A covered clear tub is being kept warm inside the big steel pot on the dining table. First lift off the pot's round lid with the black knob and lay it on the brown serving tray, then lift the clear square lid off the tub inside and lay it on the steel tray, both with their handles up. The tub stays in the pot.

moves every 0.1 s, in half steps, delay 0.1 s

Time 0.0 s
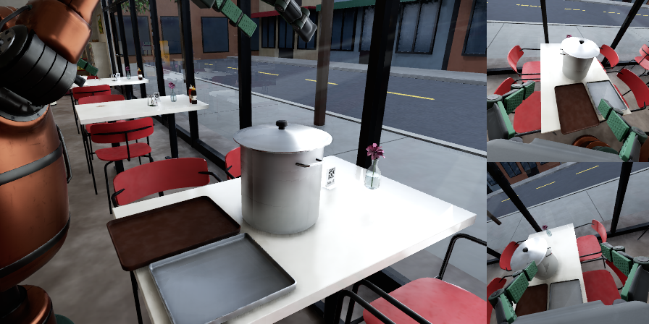C522 R517503392566557549556506418138e447442439 L382532503578560519516511402138e265546507

hold
R500504508 L490500506
R501512525498498501493 L475500516
R504524553497498503500 L452500532
R505538582495496505488 L429500549
R507548605494494507500 L410500563
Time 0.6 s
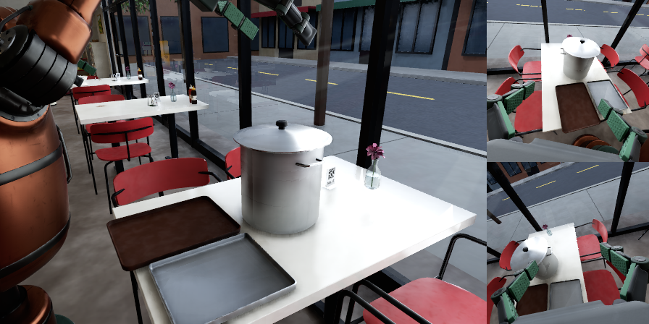C522 R517505396565558549557505418129e445445445 L378532506578560519516511402138e258548504

R507554618492494506494 L401500568
R509556620492494506500 L396500569e423522446
R508558622492492506493 L397500567
R508558622492492506500 L399500568
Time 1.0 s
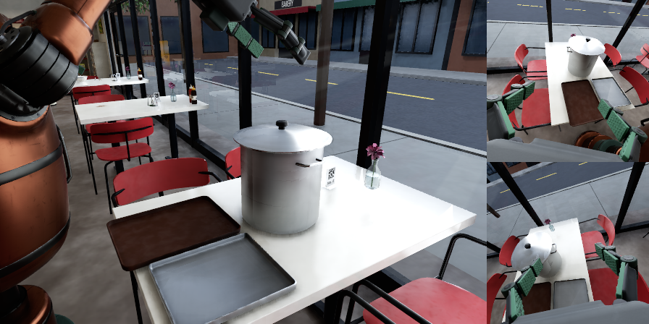C522 R519514416561563548559504420119e437457460 L361532517578560519515510402138e245551495

R508558622492492508493 L403500567
R508558622492494506500 L416500556
R508558622492494506492 L435500542
R508558622492492506500 L460500526
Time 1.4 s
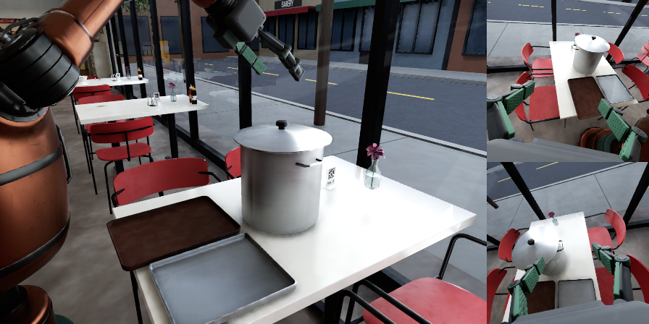C522 R520524436557568547562503422108e426471472 L346532528578560519515510402138e237552488

R510558623492492508493
R510558623492492508500 L495500505
R510558623492494506493
R508558622492494506500
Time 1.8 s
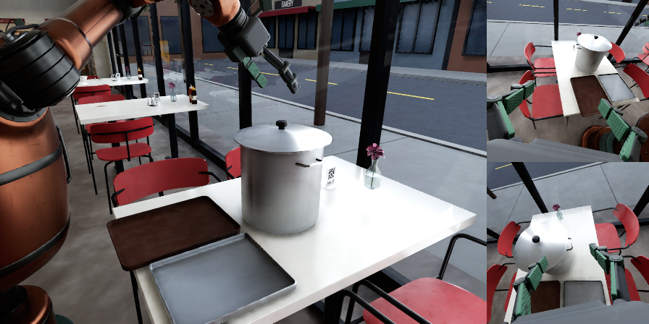C522 R522534457551572546566502425098e417483479 L342532530578560519516511402138e236552487

R508558622492494506492
R508556622494492507500e473550515
R510556623494492507493
R510558623494492507500
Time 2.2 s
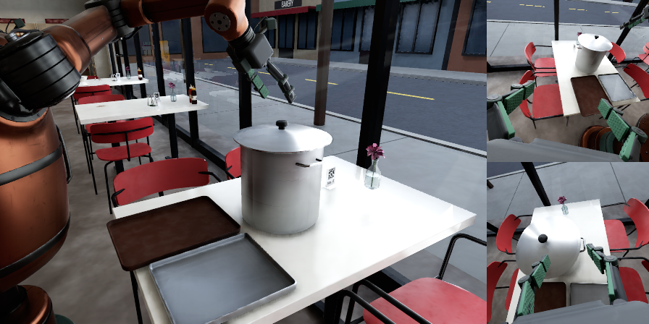C522 R523542475547576544568501427087e413491481 L342532531578560519516511402138e236552487

R510558623492494506494
R509556620493494504500
R508552614493494504497
R507544595495494503500
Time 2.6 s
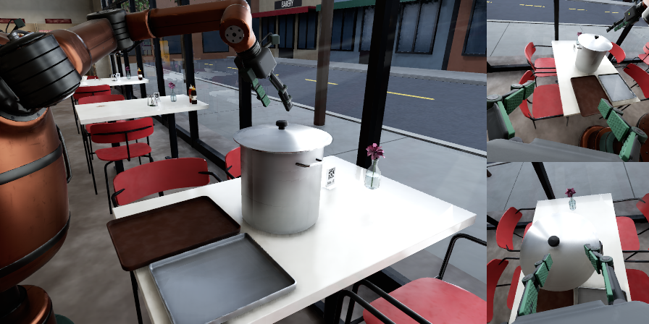C522 R525553498542580542571500430077e412502484 L342532531578560519516511402138e236552487

R505534572497496503500
R504520545
R502508521500498500500
hold
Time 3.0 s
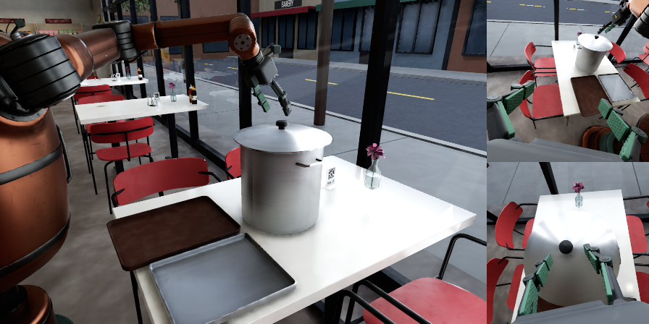C522 R526559510539582541572500431076e413506484 L342532531578560519516511402138e236552487

hold
hold
hold
hold
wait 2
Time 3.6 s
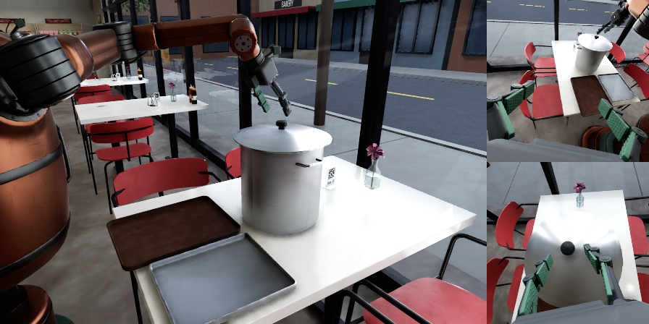C522 R526559510539582542573500432076e413506484 L342532531578560519516511402138e236552487

R501498498
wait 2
R503510503500500500495
R510522509500500500486
R516542517e518516501
R523552523500500500487
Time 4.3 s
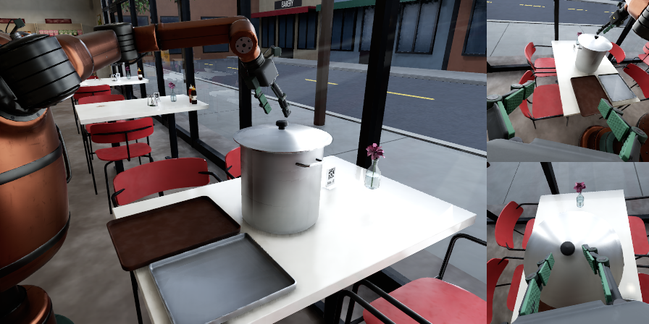C522 R527561512539582542573500432062e414507484 L342532530578560519516511402138e236552487

R523552523
R518544519502500501495
R514532516
R509524513
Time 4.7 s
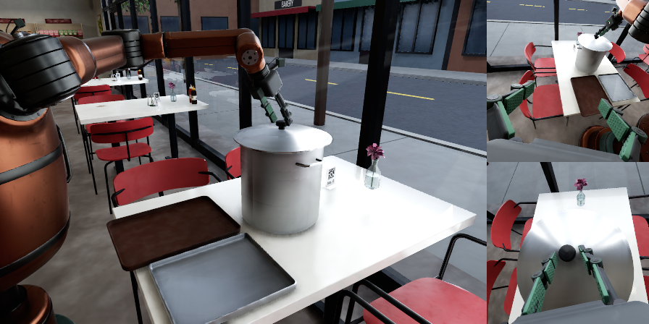C522 R531570515539582542573500432053e418511484 L342532531578560519516511402138e236552487

R506514508500500500500
R503506503500500500460
R502500499500500500460
R501496498500500500460
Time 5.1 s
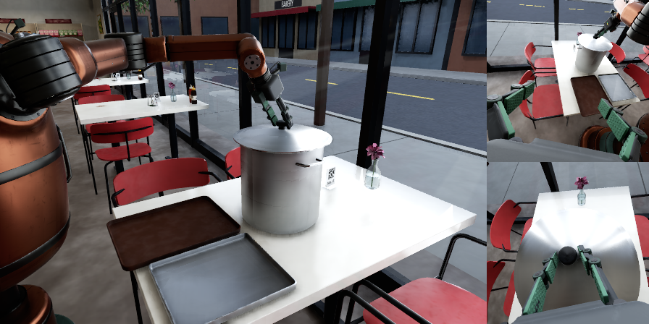C522 R531571517539582542573501432042e419512485 L342532531578560519516511402138e236552487

R501496498500500500460
R501494498500500500490
R501484498500500500490
R501472498500500500490
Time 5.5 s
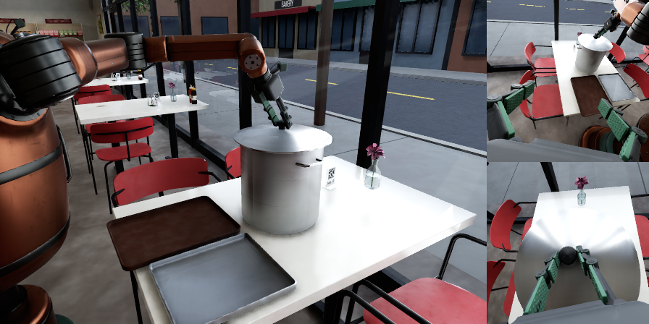C522 R532571516539582542573501432042e419512485 L342532531578560519516511402138e236552487

R500452500
R498442499
R498442499
R499454498
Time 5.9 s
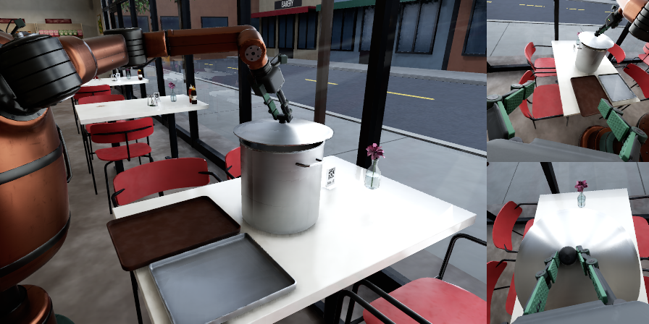C522 R532563516539582542573501432041e419508484 L342532531578560519516511402138e236552487

R501472498501500498500
hold
hold
hold
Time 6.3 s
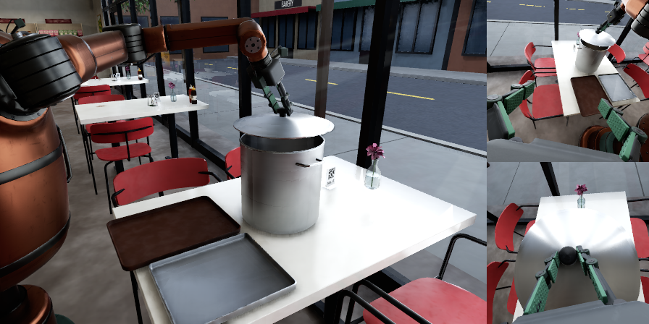C522 R532560516539582542573500432041e419507484 L342532531578560519516511402138e236552487

R479496494500494500500
R458496488500488500500
R423496479500478500500
R398496470500472500500e433476496
R375496466500464500500e419472493
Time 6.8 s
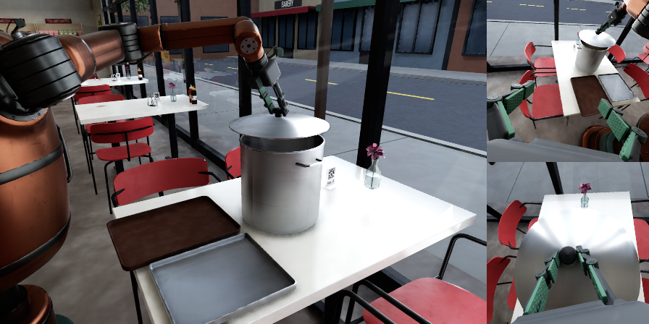C522 R524560515536582545578500438041e412505484 L342532531578560519516511402138e236552487

R367496464499462502500
R361496462499460502500
R361498462499458502500
R361498462499458502500
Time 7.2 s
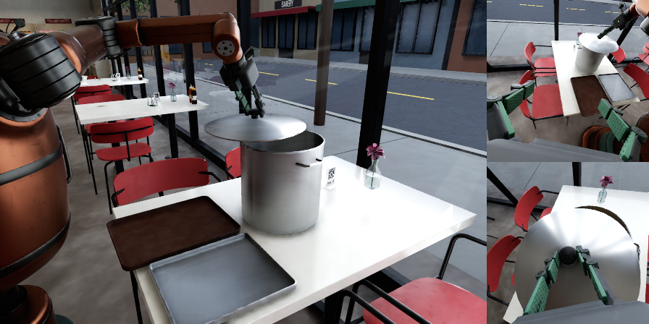C522 R503560509526582552590500456041e397502482 L342532531578560519516511402138e236552487

R361498462498458501500
R361498462498458501500
R359498462498458501500e421488472
R361502462499458502500e425460465
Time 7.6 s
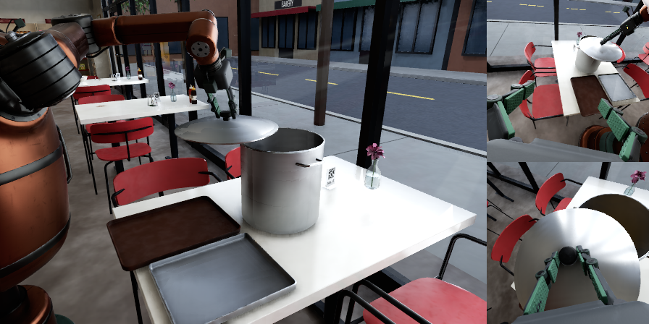C522 R480560503513582556598499479041e384501478 L342532531578560519516510402138e236552487

R362508460499458502500e431434456
R365524461499456502500e444426456
R371544463499456502500e448452463
R388570470498458501500e471470476
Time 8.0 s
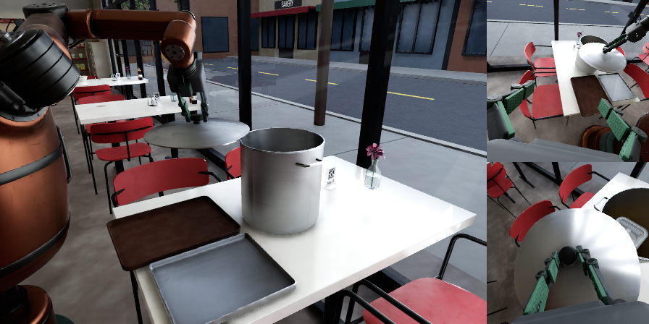C522 R457562497499582558600499503042e372491472 L342532530578560519516510402138e236552487

R405594474498462501500e488504492
R431614481498466501500
R452628485499472502500
R472634490499476502500
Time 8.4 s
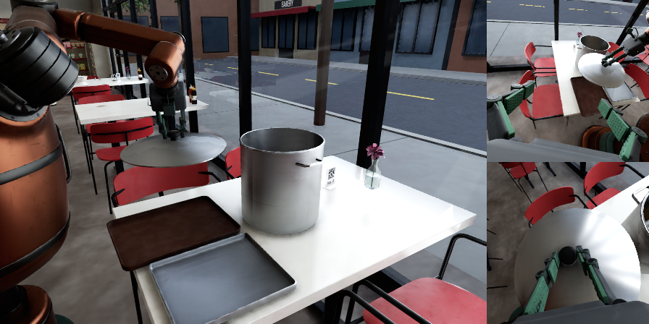C522 R443576493488582556598499522042e370492471 L342532531578560519516511402138e236552487

R481638493499480502500
R487638494499482502500
R489636493500482500500
R489632495500484500500
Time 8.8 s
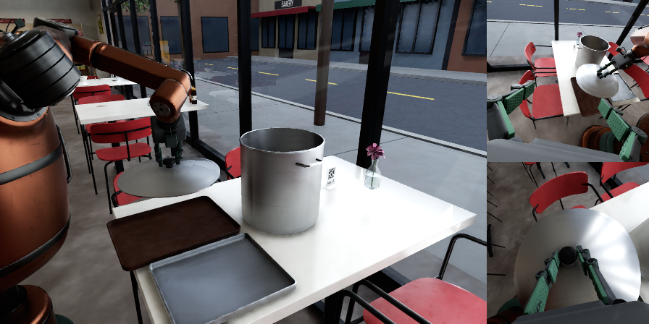C522 R439599492480582554594500535042e376507476 L342532531578560519516511402138e236552487

R491622495500484500500
R491600495498488499500
R495570495500490500500
R497536497
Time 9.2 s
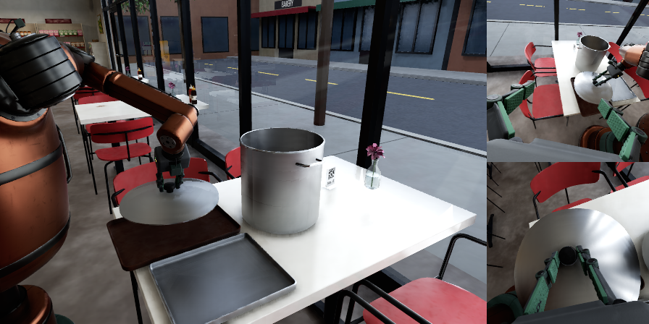C522 R437622492474582552590500544042e382524479 L342532531578560519516511402138e236552487

R499514498
hold
R501498498
hold
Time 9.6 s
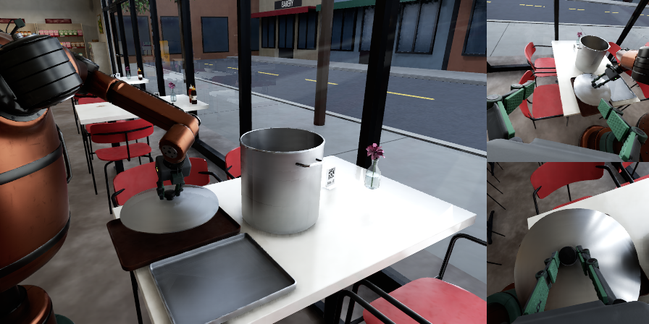C522 R437625492474582551589500546042e383525479 L342532531578560519516511402138e236552487

hold
R501512498
R501528496
R501552496
R504566495
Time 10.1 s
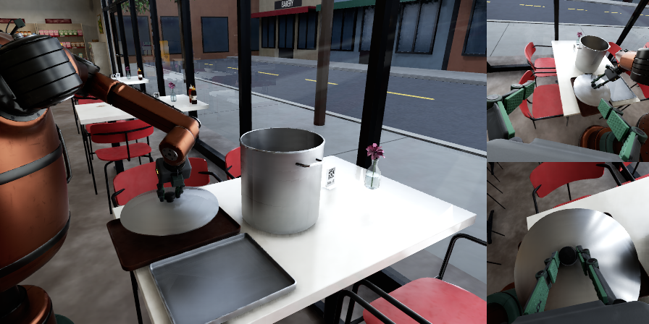C522 R437629491474582551589500546042e384528479 L342532531578560519516511402138e236552487

R503566497
R504554495
R501538496e510520501
R501526496e510512501
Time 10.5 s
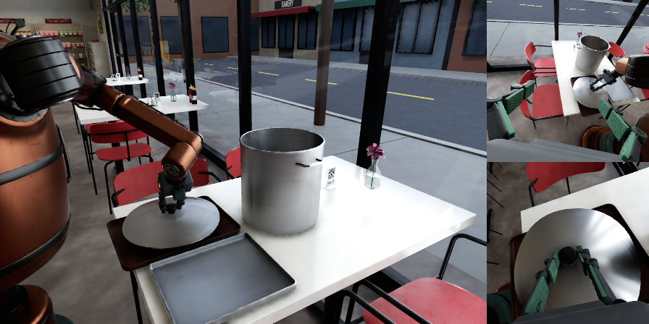C522 R437640491474582551589500546042e387535479 L342532531578560519516511402138e236552487

R500514500
R501508498500500500524
R501502498
hold
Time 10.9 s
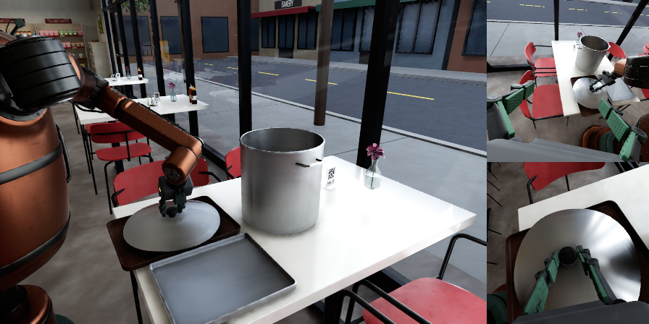C522 R437641491474582551589500546046e388535479 L342532530578560519516511402138e236552487

hold
R500498500
hold
hold
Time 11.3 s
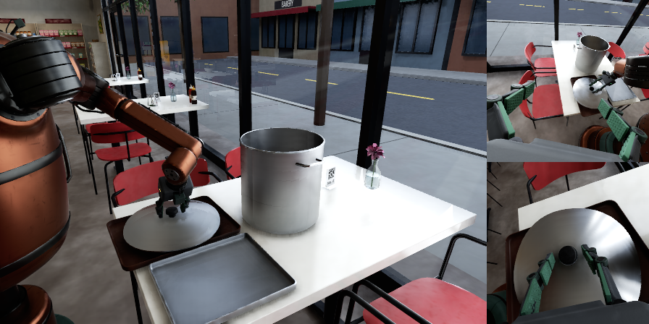C522 R437641491474582551589500546066e388535479 L342532530578560519516511402138e236552487

R501482496
R504458493498502499500
R513422491498508499500
R522396494498514501500
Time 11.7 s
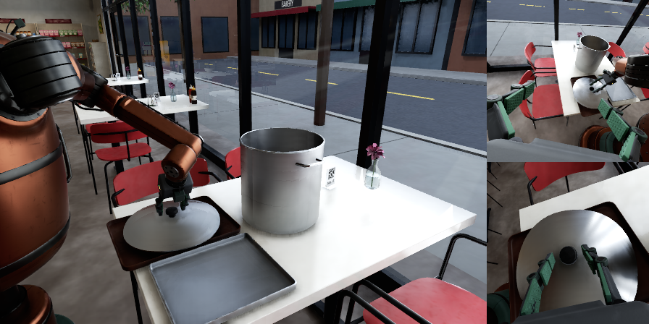C522 R438638490474582551589500545066e387534479 L342532531578560519516511402138e236552487

R535380501496526501500
R545378508493536502500
R550378514491544504500
R552380514491548504500
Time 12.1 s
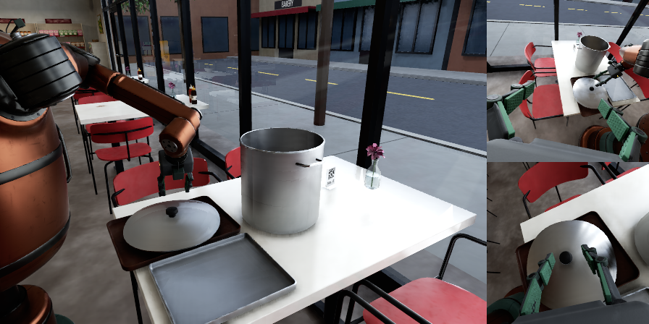C522 R444616491483584552596502527066e384517480 L342532531578560519516511402138e236552487

R556382515491548504500
R558388516491548502500e482404483
R564394517491548502500
R569400521491548502500
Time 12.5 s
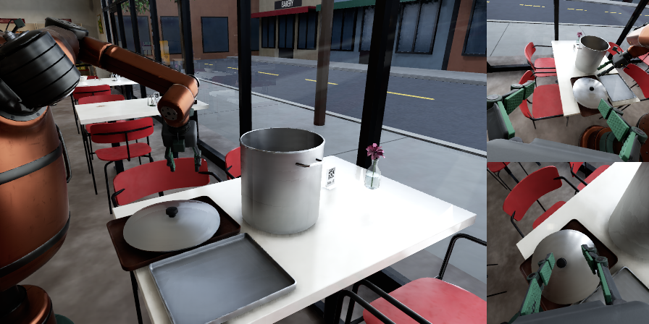C522 R454597493496586551600505500066e381501477 L342532531578560519516511402138e236552487

R575410522491548502500
R582416524491548502497
R588426526491548502500
R597432526491548502495
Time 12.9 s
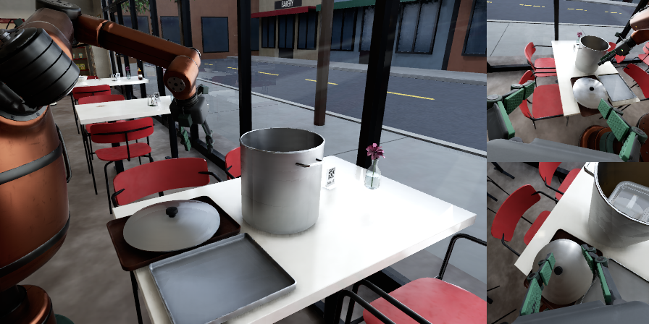C522 R465584497506588546597506475063e381493476 L342532530578560519516511402138e236552487

R602442528492548500500
R610450530492550500496
R618462532492550500500
R623470535491550502496
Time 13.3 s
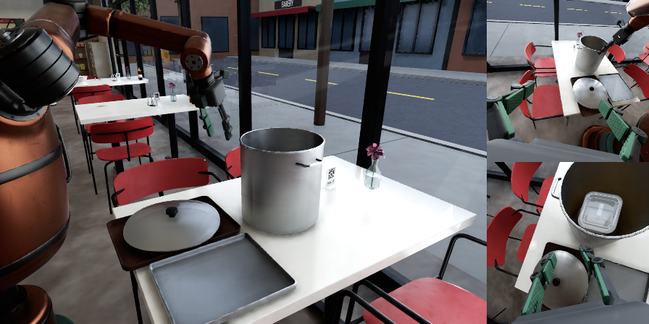C522 R484574502518591537584505446056e389489477 L342532530578560519516511402138e236552487

R631482538491548502500e584522525
R635490539492546500496e597530524
R635508537492546500500
R631528536494542500500
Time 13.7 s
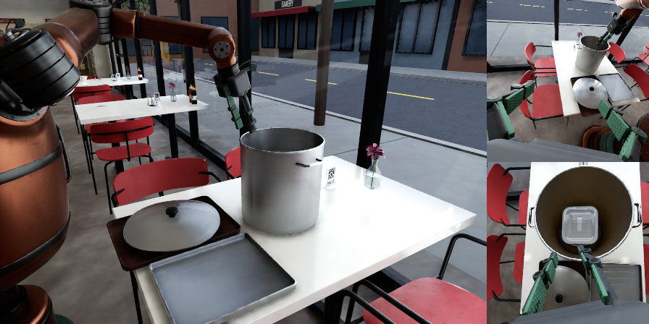C522 R504571508524593527569503428049e400492481 L342532530578560519516511402138e236552487

R615560533496538499500
R596590528496530499500e590580512
R565614520499520498500
R540620513
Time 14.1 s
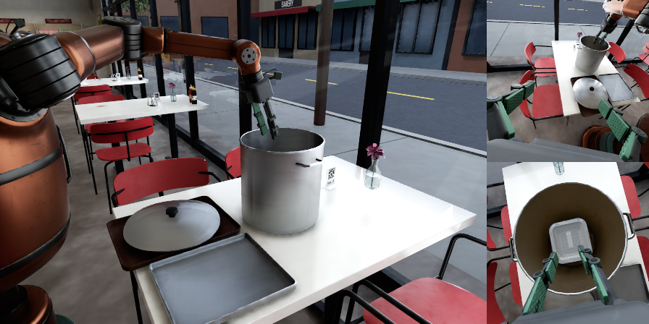C522 R524583513529594517551499414049e421507484 L342532531578560519516511402138e236552487

R519604507502504499500
R507578504
R501544502
R498520499
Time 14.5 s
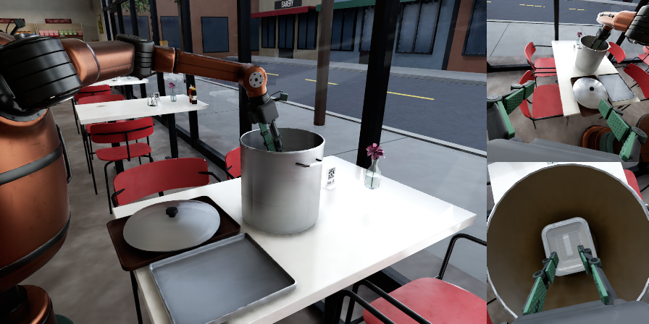C522 R527598515529594517550500413049e425516484 L342532531578560519516511402138e236552487

hold
hold
hold
hold
R504512501500500500495
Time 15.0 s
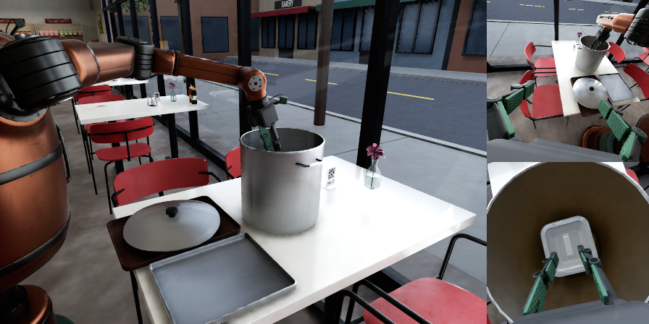C522 R526598514530594517550500413049e424516484 L342532531578560519516511402138e236552487

R508526502500500500488
R513548506e521526498
R516560509500500500491e524534496
R516560509e528532495
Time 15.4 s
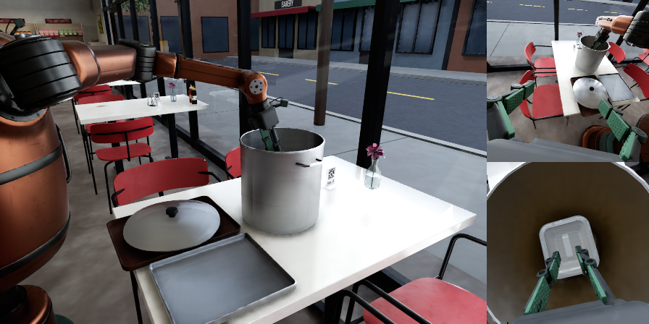C522 R528603515530594517550500413036e427520484 L342532530578560519516511402138e236552487

R515552506500500500495
R513538506
R509528505
R505518504
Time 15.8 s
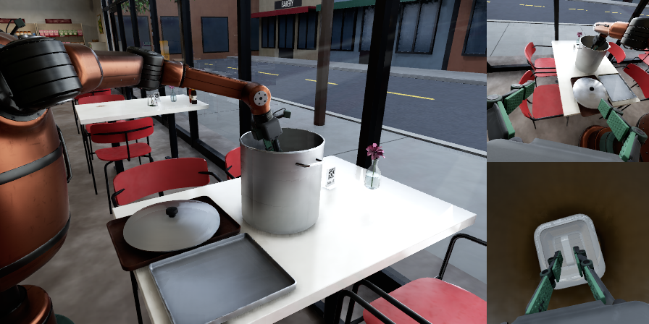C522 R530612516529594516550500413028e431525483 L342532530578560519516511402138e236552487

R502508501500500500471
R500500500
hold
hold
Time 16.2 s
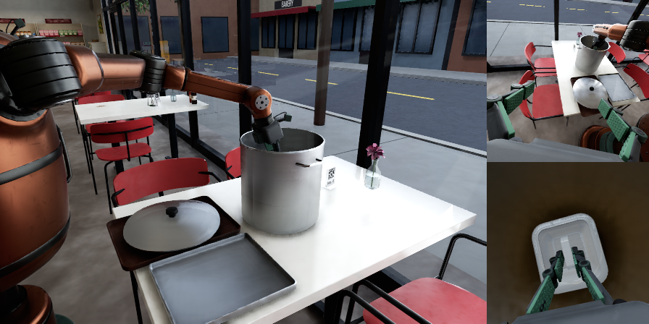C522 R531614517529594516550500413017e431526483 L342532530578560519516511402138e236552487

R500494500
R500484500
R501468498
R500444500
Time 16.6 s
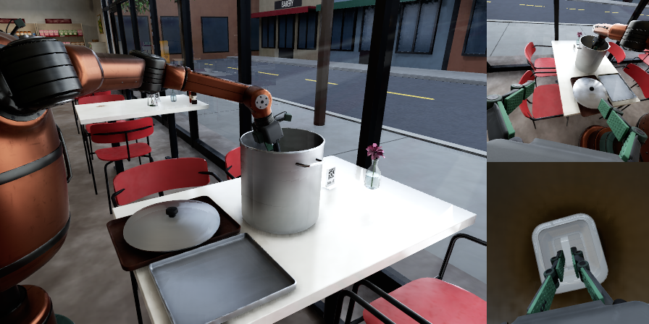C522 R531612517529594516550500413017e431525483 L342532531578560519516511402138e236552487

R500420500
R500398500e487440503
R500382500e487428501
R501372498
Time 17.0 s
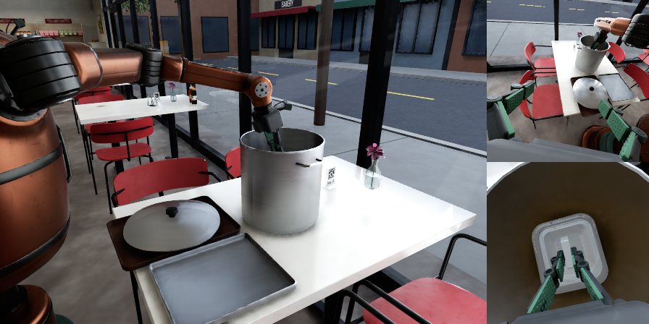C522 R531602517530594517550500413017e429519484 L342532531578560519516511402138e236552487

R501372498
R501386498
R501402498
R500428500e497460495
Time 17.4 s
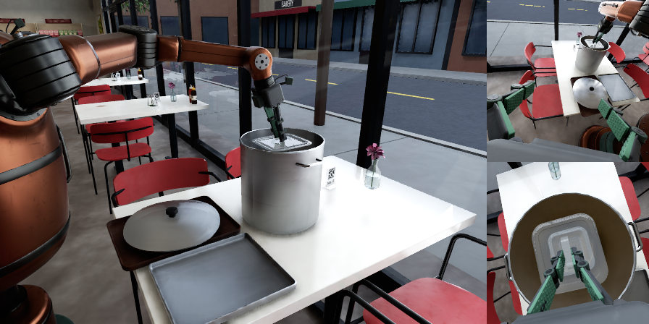C522 R531579517529594517550500413017e428506483 L342532531578560519516511402138e236552487

R500448500
R500472500
hold
R500496500
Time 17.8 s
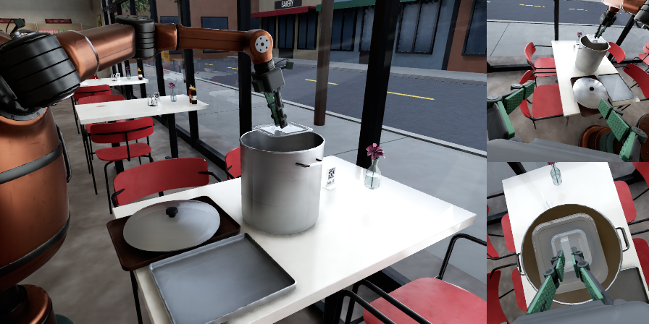C522 R531571517529594516550500413017e428502483 L342532530578560519516511402138e236552487

hold
hold
R490498483501502498500
R479498463
R461498431500504500500e446478502
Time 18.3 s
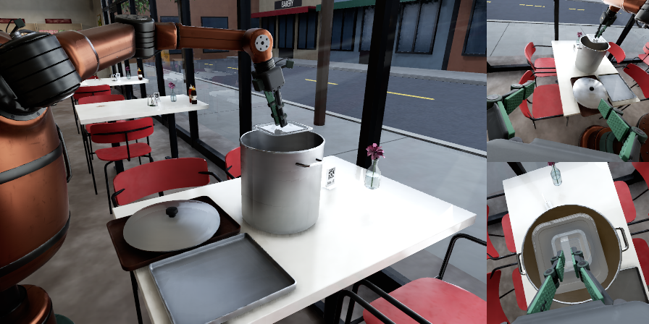C522 R530571516529594516550500413017e427502483 L342532531578560519516511402138e236552487

R447498407500506500500e432472500
R438500386499508502500e428468497
R434500378499510502500e429470495
R430500375498510501500e436474493
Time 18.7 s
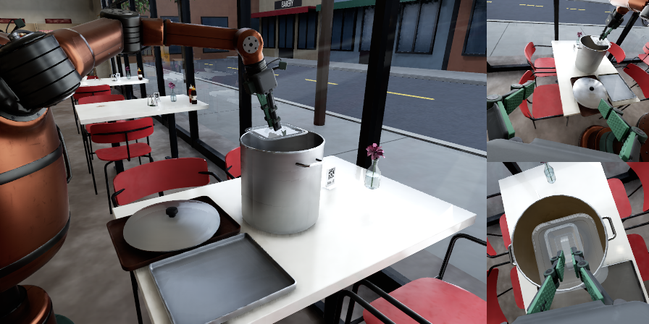C522 R522570501531594517547500412017e414497483 L342532531578560519516511402138e236552487

R430500375498510501500e438476491
R431500373498508501500e441474490
R431500373498508501500e449474488
R431504373498508501500e456476488
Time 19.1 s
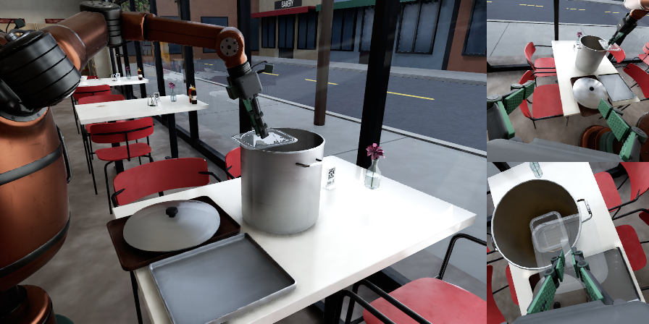C522 R512571483532594515542500409017e405494482 L342532531578560519516511402138e236552487

R430510375497508503500e463482490
R430522375497510503500e471488492
R433532380499510502500e483494495
R436552385499510502500e496506501
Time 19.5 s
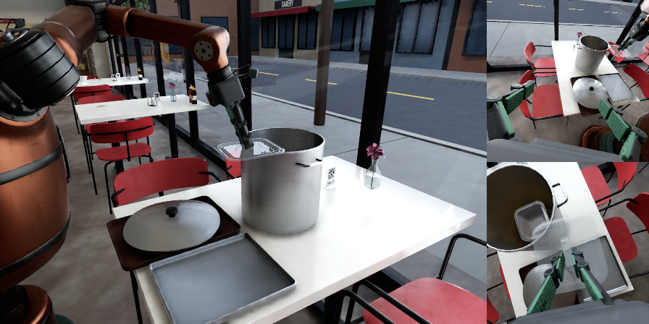C522 R499573460532594513538500407017e398490479 L342532531578560519516511402138e236552487

R442566393499508502500e508518508
R448586403498508501500e524536513
R455602415498508501500e539556517
R463616432499508502500e544576522
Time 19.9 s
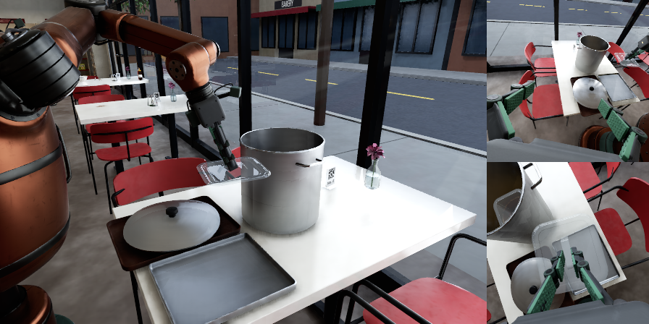C522 R490582444533594512534500406017e399492480 L342532530578560519516511402138e236552487

R470624444499508502500e544594522
R476630458e537608518
R484634469500504500500e530616512
R486636475500504500500e523616506
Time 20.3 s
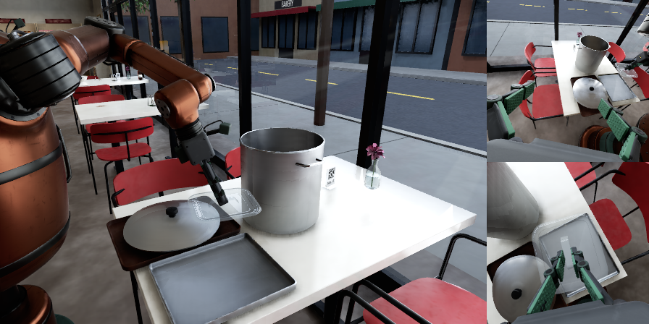C522 R484602434533594510529500404017e406507484 L342532530578560519516511402138e236552487

R489638480500504500500e511622499
R491634481500504500500e489636489
R490624483500504500500e480628482
R492600485e484602481
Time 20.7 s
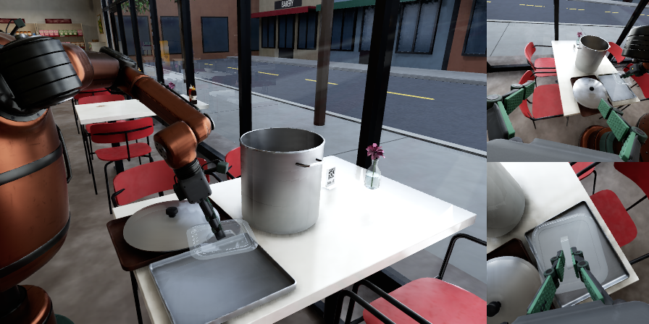C522 R482628430533594509527499404017e407533483 L342532530578560519516511402138e236552487

R492572492502502501500e493564486
R495540495
hold
hold
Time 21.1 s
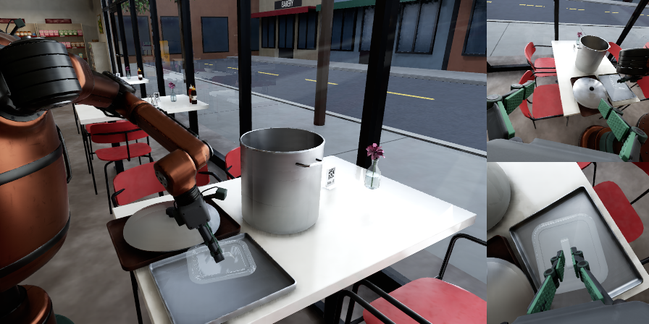C522 R481640429533594509526500403017e406542481 L342532531578560519516511402138e236552487

hold
R501518498
R501538498
R501558498
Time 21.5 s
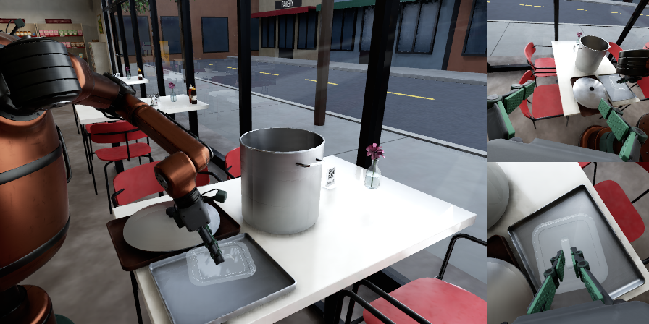C522 R481643428533594509526500403017e406543481 L342532530578560519516511402138e236552487

R500564500
R500556500
R500542500
hold
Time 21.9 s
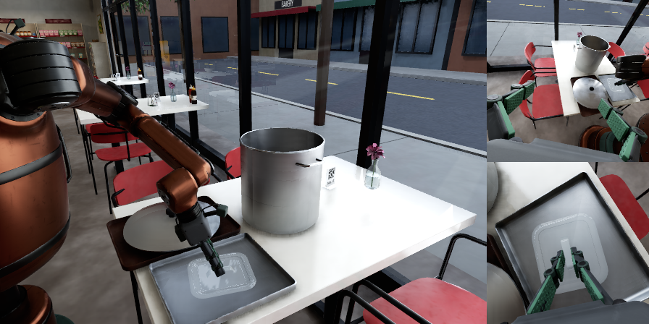C522 R481652428533594509526500403017e407549479 L342532531578560519516511402138e236552487

R498510499500500500523
R498500499
hold
hold
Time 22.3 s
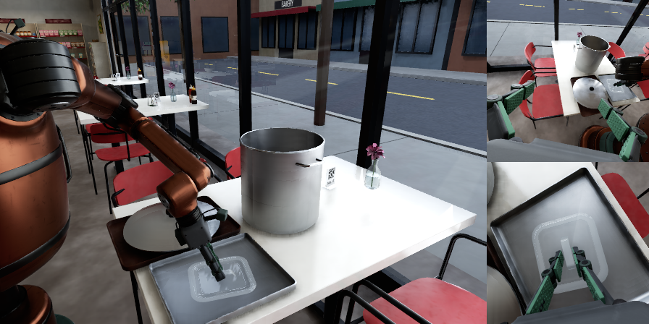C522 R481653428533594509526500403032e407550479 L342532530578560519516511402138e236552487

hold
hold
R502482501
R502464501500500500527
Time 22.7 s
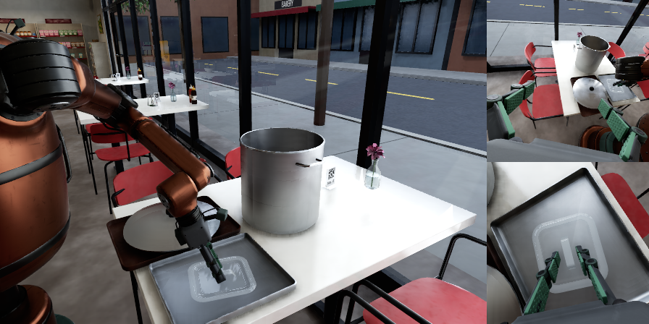C522 R481653428533594509526500403040e407549479 L342532530578560519516511402138e236552487

R502432501e492460512
R500410500500500500540
R499394498500500500540
R500394500500500500540
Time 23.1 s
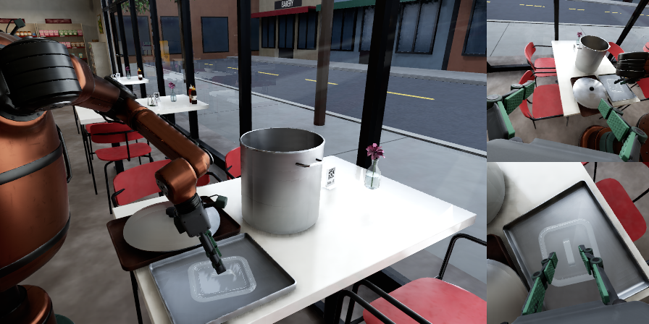C522 R481640428533594509526500403062e406541481 L342532531578560519516511402138e236552487

R501412498500500500540
R502436501500500500540
R501466498500500500540
R500484500500500500540
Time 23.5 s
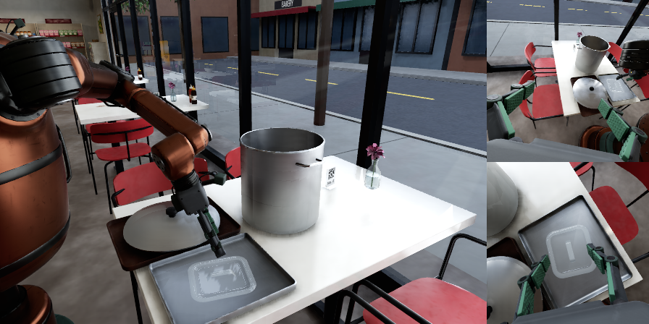C522 R481627428533594509526500403098e406532483 L342532530578560519516511402138e236552487

R500496500500500500540
hold
hold
hold
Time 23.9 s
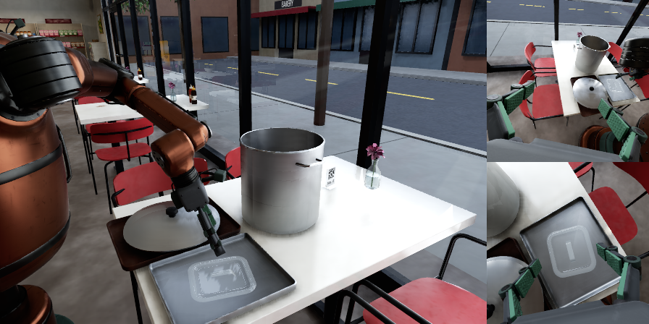C522 R481627428533594509526500403133e406532483 L342532530578560519516511402138e236552487

hold
hold
hold
hold
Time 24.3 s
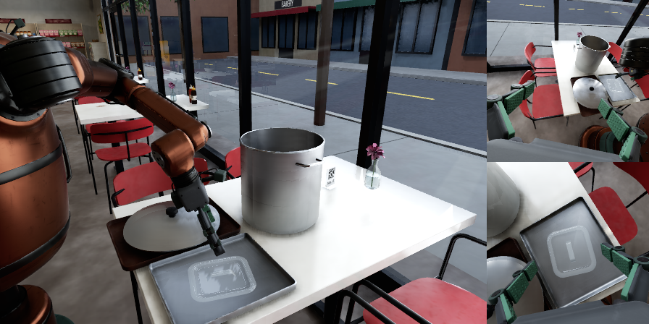C522 R481627429533594509526500403138e406532483 L342532530578560519516511402138e236552487

hold
hold
hold
hold
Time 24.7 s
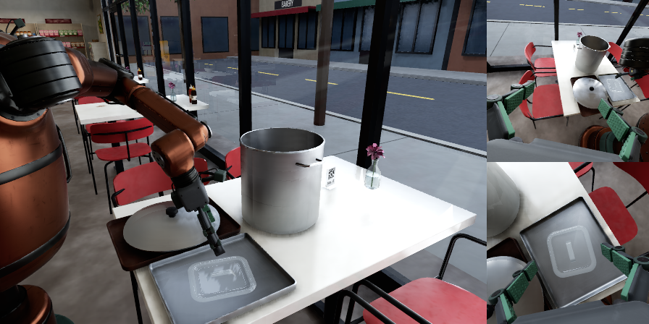C522 R481627429533594509526500403138e406532483 L342532530578560519516511402138e236552487

done
